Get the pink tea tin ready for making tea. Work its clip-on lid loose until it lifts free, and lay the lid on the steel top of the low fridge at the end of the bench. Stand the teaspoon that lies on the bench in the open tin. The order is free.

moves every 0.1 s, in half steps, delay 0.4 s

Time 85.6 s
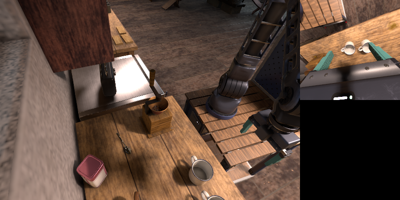C547 R596625316500600500530500405110e630523429

hold
R492500501500498500500
R480500503500496500500
R456502507499492503500
R429506509499488504500
R401508513498482505500
R378510514498478505500
R364510517498476505500
R362510517496476508500
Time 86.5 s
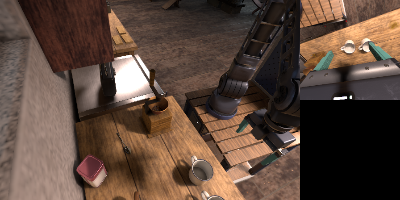C547 R592625317499600500533500406110e630523428

R360510518496476508500
R360510518496476508500
R360510518496476508500
R361508520496476508500
R361510520496478508500
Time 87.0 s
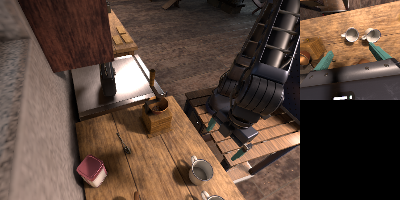C547 R566627320496600497547500412110e627523424

R359508521496478508500
R359508521494480506500
R359506521494480506500
R361506520494480506500
R361506520494478506500
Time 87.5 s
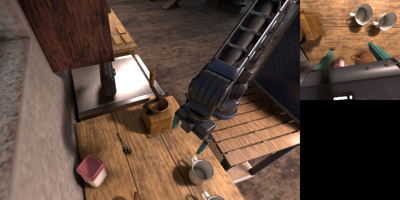C547 R536629324492599494562500422110e620524416

R361504520494478506500e438520454
R361504520494478506500
R361504520494480506500
R362504522494480506500
R362506522494478506500
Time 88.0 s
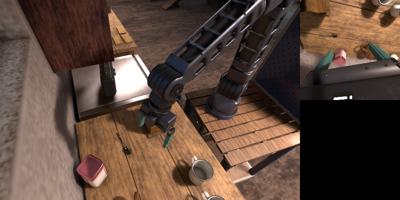C547 R507631329490599488573499432110e608527407

R362508522494478506500
R369514519493478504500
R382520519495480504500
R408526515495486504500
R440528510497490503500
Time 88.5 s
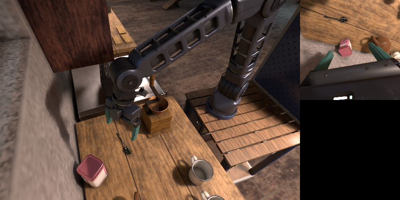C547 R478632333488598482583500445110e592533399

R470522504
hold
hold
hold
R500502500
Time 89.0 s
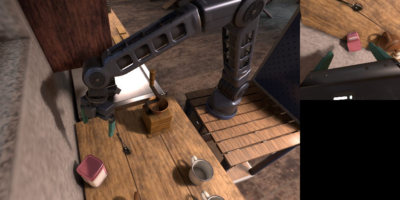C547 R457636336488597477589500455110e575540395

R502510499496500501500
R503522497492500503500
R504544492487500506500
R506568485480500511500
R509592482473502513500
R509606482467502515500
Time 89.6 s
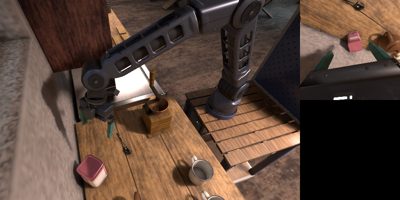C547 R457638336488596476589500455110e573541395

R509606482467502515500
R507596485471500514500e457514536
R507572489479500512500
R504550492486500507500
R503524497491500505500
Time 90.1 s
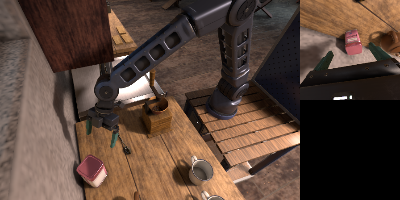C547 R458655333480590460589500455110e571541399

R501510497
hold
hold
hold
R498504494498500501495
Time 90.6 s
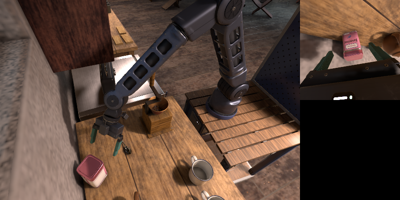C547 R459667331474582449589500455110e564544405

R494510487494502502500
R486522471489502506500
R479532457484502508500
R473544446482502508500
R469550441482502508500
R472548444486502507500
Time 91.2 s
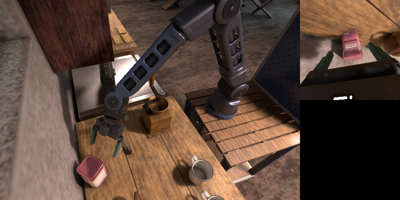C547 R458669330473581447589500454109e563544406

R476542453489502506500
R482530466493500504500
R488524477
R494514487
hold
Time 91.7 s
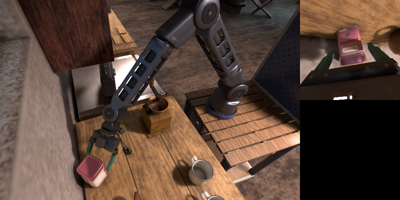C547 R453678319468573439588500453105e548553412

R499500498
R500498500500500500469
hold
R500500500
hold
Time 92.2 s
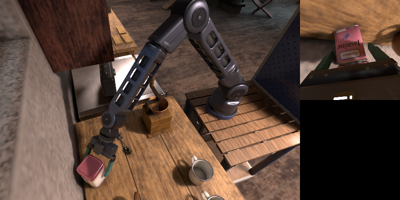C547 R451682315467571437588500453105e541558414

hold
hold
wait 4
R500500500502500499500
R500502500504500499500
R502506499509500495500
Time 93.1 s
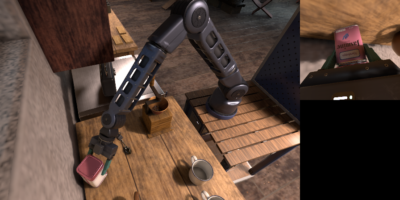C547 R451682315467571437588500453078e541559414

R503508501514500493500
R503512503521500488500
R504514505527500487500
R504514507531500485500
R504514505533502485500
R504516507531502485500
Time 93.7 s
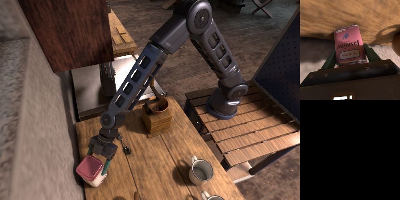C547 R451682314468573439589500454078e543557409

R503514503527500487500
R504516507521500488500
R503518508520500489526
hold
R504520505513500494500
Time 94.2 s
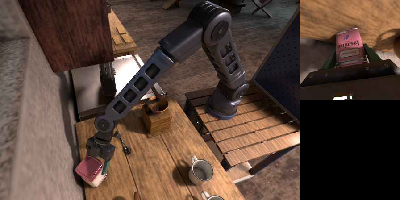C547 R451682315475584452588500453078e553556389

hold
hold
hold
hold
R499492498
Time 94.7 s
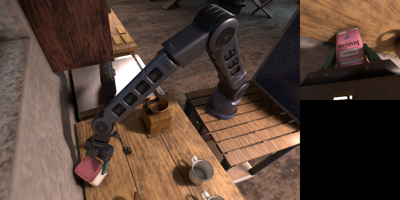C547 R451681316477588457588500453080e556556384

R498482494504500499500
R497464491507500496500
R493448486509500495500
R490438484511500494500e527498468
R490436482511500494500
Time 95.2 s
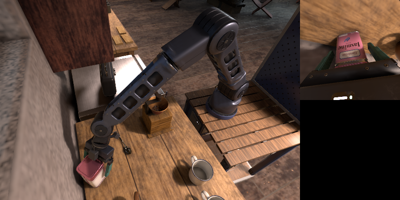C547 R451684316479590461588500453104e556557381

R492448484511500494500
R494462489
hold
R499490498502500499500
hold
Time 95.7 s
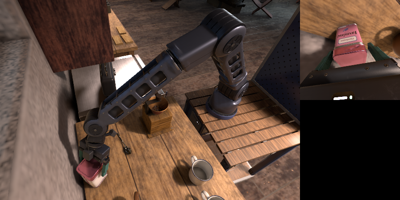C547 R450674313482593466588500453104e560557376

R500500500500500500475
R500500500
hold
hold
hold
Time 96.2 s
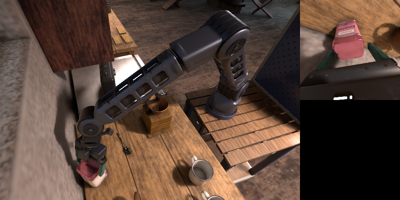C547 R449669312484594470588500453104e561557374

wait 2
R500494500500500500504
R500488500
R500474500
R500464500
R500456500
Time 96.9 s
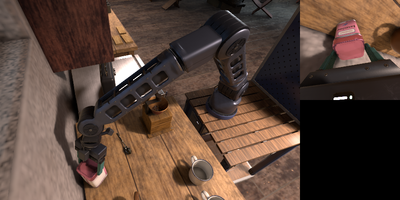C547 R449669312484594469588500453086e561557374

R500454500
R500462500
R500474500
R500486500
hold
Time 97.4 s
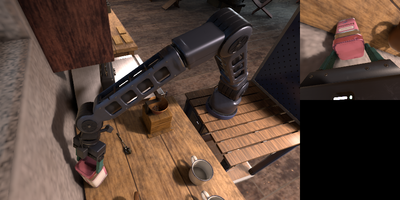C547 R449663312484594470588500453086e563556375

hold
hold
R501488504
R503474509
R509450526
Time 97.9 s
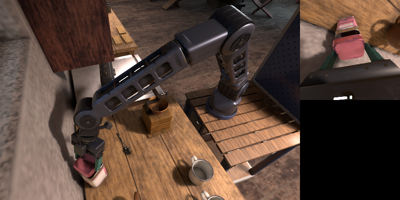C547 R449658312484594469588500453086e564554376

R516432545500498500500
R521414569500496500500
R527406584e551448557
R532402593500494500500
R535402596500494500500
R534404600502494499500
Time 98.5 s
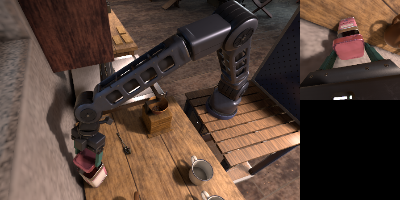C547 R450652315484594469588500453086e567551379

R535408602502494499500
R535410602502492499500
R537412603500490500500
R538414605500490500500
R539416609500488500500
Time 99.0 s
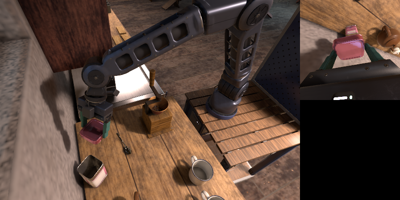C547 R457632334485594469590500457086e578540393

R544422610499488498500
R544426612499486498500
R547430613500484500500
R550436614502480499500
R553448619502476499500
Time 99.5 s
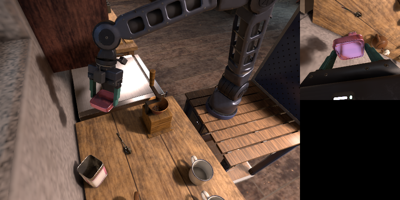C547 R465614356487594468593501463086e590531407

R557462622502472499500
R558486626500470500500
R555510625500468500500
R550536620500468500500
R544556616501470497500
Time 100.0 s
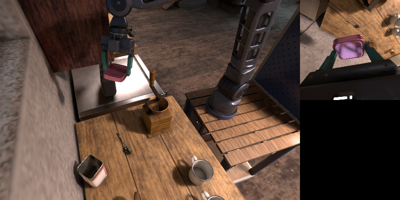C547 R475599380491594467597500475086e602527420

R536574612502474499500
R527588605502476499500
R521598599500478500500
R518604595500480500500
R514606590500484500500
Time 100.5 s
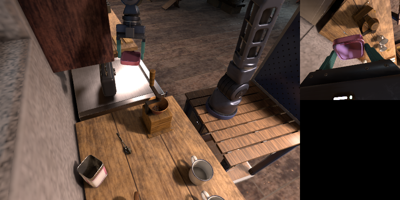C547 R486602406499594465600500497086e610525427

R513608587500486500500e449510492
R508612584502486499500
R507614582502486499500
R504616581502488499500
R504618579500490500500
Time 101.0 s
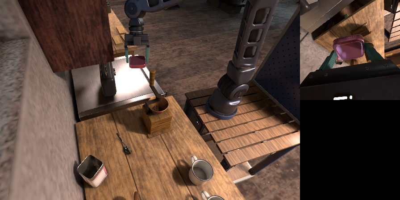C547 R491622427504594466599500513086e605525428

R502618575500490500500
R501620571500490500500
R502622569501492502500
R500624563501492502500
R502618554e408542510
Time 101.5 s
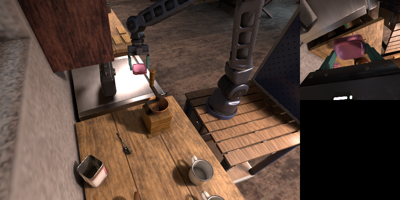C547 R492646444508594466597500522086e590529427

R500608544502496499500
R500582530502496499500
R499558517
R500530506
R500514500
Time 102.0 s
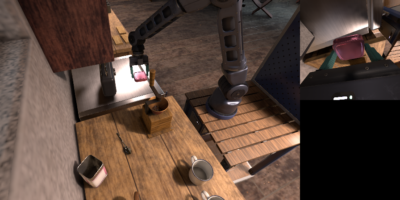C547 R493672458510594467596500529086e571537430

hold
R500500500
hold
hold
hold
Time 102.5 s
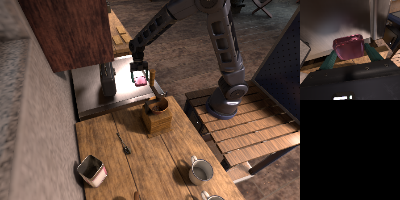C547 R493684462511594467595500530086e562542431

R500508500
R500518500
R500536500
R500552500
R500566500
R500570500
R500560500e459528503
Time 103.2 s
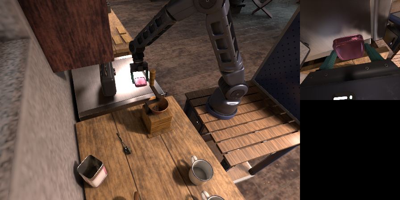C547 R493686462511594467595500530086e561542432

R502548499e466524501
R500534500
R500526500
R500516500
hold
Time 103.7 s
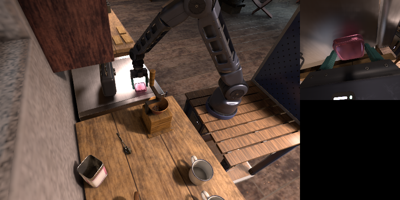C547 R492699462511594467595500530086e553548433

hold
hold
R500500500500500500518
hold
hold
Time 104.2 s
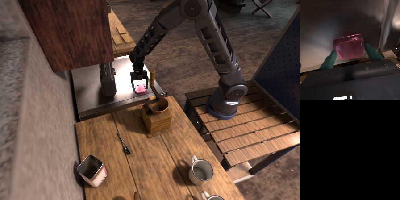C547 R493703462511594467595500530086e549550433

hold
R500498500
R500488500
R501474497
R502448489501500502500
R505428473503498501460
R512416447505496502460
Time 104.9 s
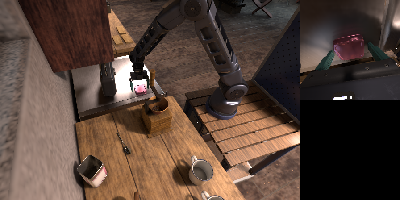C547 R493703462511594468595500530104e549550433

R515418419507494502460e587448451
R518430397510492503500e589452444
R515446383511490502500
R507456377512490504460
R497464374512488504471
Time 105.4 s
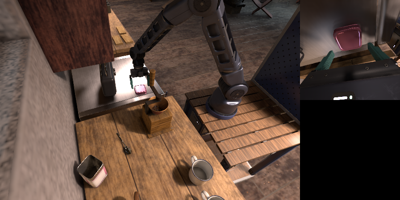C547 R493693458510594469595500531104e558544431

R483464375512488504500
R468464376513488506500
R454464378511488507500e519500449
R447464381511486507500
R442468385510488505500
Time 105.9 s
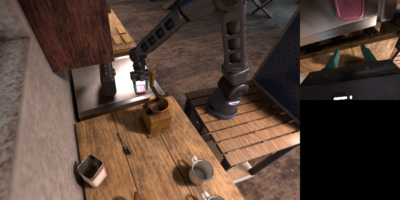C547 R495681435509597477593500537064e574536420

R439474383510488505500
R441482383510488505500
R442488380511488507500
R447494376509490508500e481526432
R451506375509490508500
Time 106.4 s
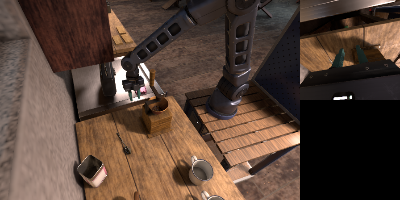C547 R486673409507599487589500546037e578535409

R455522376509490508500
R461540385508492506500
R470558405508494506500
R478570429506496504500
R488564458
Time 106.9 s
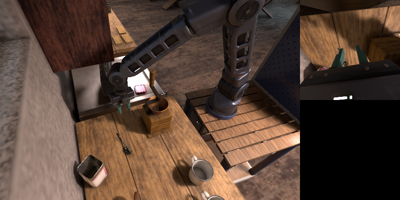C547 R474671384503600495585500553037e574540397

R493550479501498502500
R498528494
hold
hold
hold
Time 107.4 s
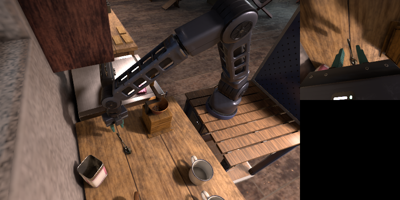C547 R468682365500600500582500557037e567549384

hold
R500506500e499504492
R498514501500498500500
R498530501
R499542503
R501548502
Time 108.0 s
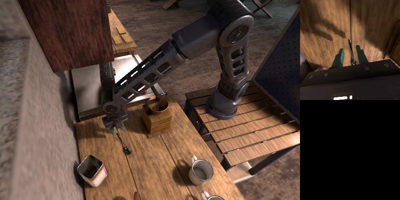C547 R467686365500600500582500557037e565550383

R501544502
R500534500
R500526500
hold
hold
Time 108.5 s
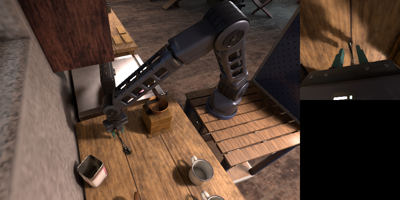C547 R467693365500600500582500558037e562553381

hold
R500500500500498500470
hold
hold
hold
hold
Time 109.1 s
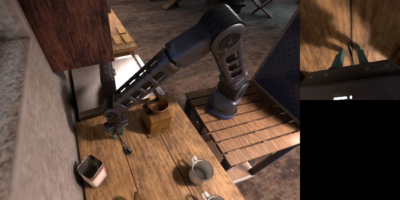C547 R467697365500600500582500558037e560555380

hold
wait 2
R500488500
R499472498
R496442493506496504500e534480495
R492420488511490509500e551474487
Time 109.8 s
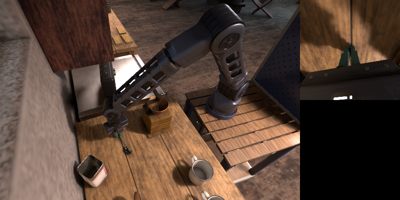C547 R467697365500600500581500558009e560555380

R487412479518480515500e559476476
R481420475524474521500
R479436469527470524500
R476448468528470526500
R476456466527470529500
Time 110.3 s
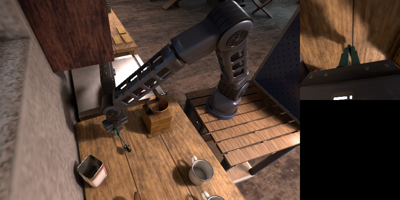C547 R466688364497600504579500561009e564552380

R475462464525470530500
R474462462524468532500
R473460463522468533500
R472452461520468533500
R472444461518468534500
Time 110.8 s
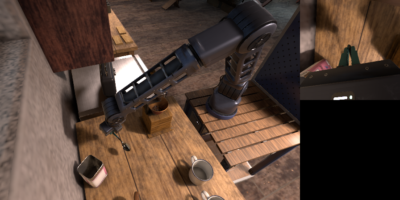C547 R462675357477595520564500577009e576550372

R471434457518468534500
R472424455516468535500e566504458
R472416450514468535500e568506458
R473410446512468536500e569508455
R471410440510468537500
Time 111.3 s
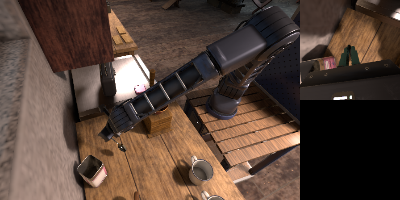C547 R456666349450583525545500589009e586550363

R473410433509470539500
R475414426507470540500
R477420419505470540500
R478428417503470541500
R481436413501470540500
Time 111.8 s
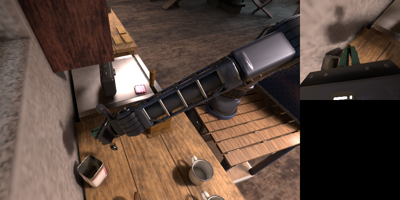C547 R449648338426565517523500597009e600551355

R484448417500472538500
R487460424499476534500
R491480442499482528500
R495496461500488519500
R497504480499494511500
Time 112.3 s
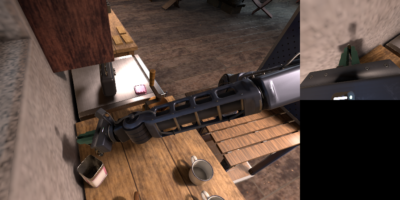C547 R444632322409541501501500600009e614563337

hold
hold
hold
hold
hold
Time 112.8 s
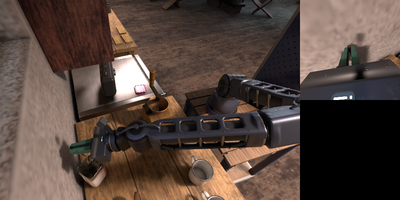C547 R443629312404526491491500600009e621585318

R500504500501502502500
R499510503499506504500
R497526503499514509500
R496544506499522511500
R497570503499524511500
R496586506499524511500
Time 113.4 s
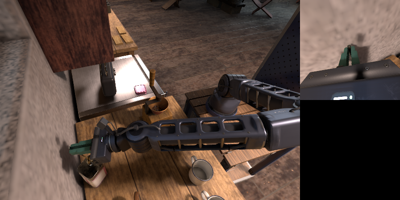C547 R443630312404526491491500600009e622587317

R498600505501518510500
R497604503501514508500
R499596503
R499584503501506502500
R501564502
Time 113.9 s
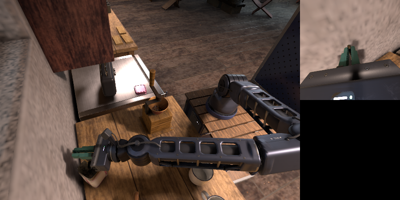C547 R442640313402519504504500600009e623608306

R501550502
R500534500
R500526500
R500516500
hold
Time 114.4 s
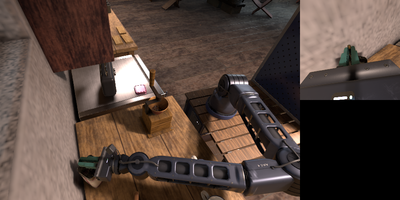C547 R442659313402516511511500599009e623632298

R500502500
hold
hold
R500502500500500500515
hold
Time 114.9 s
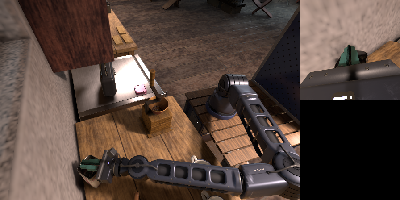C547 R442664313402516511511500599009e623638298

hold
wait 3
R504496499
R510492499
R524482496
R539470495
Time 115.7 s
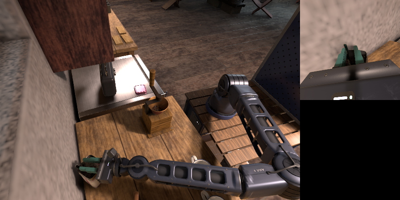C547 R442665313402516511511500599024e623638298

R553454495500500500540
R561440494500500500540
R561430494500500500540
R556432496500500500540
R543442496500500500540
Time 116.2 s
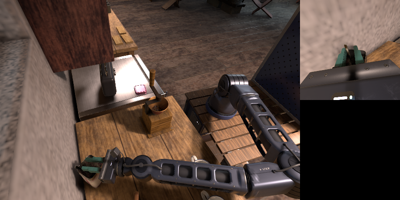C547 R446661313402516511511500599024e627636298

R531456498500500500540
R518474498500502500536
R510486499
hold
hold
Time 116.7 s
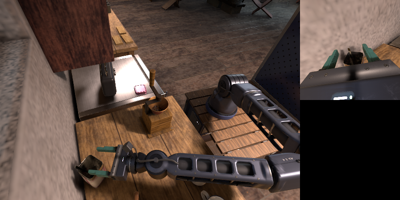C547 R457648311402516511511500599085e639623301

hold
hold
hold
hold
hold
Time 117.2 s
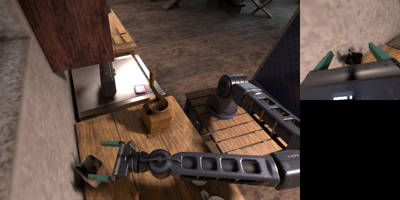C547 R459646311402516512512500599110e641620302

hold
hold
hold
hold
hold
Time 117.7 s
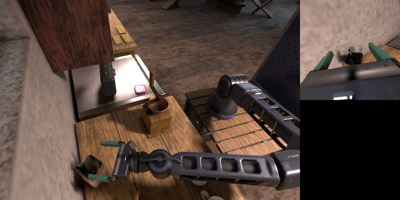C547 R459646311402516512512500599110e641620302

done
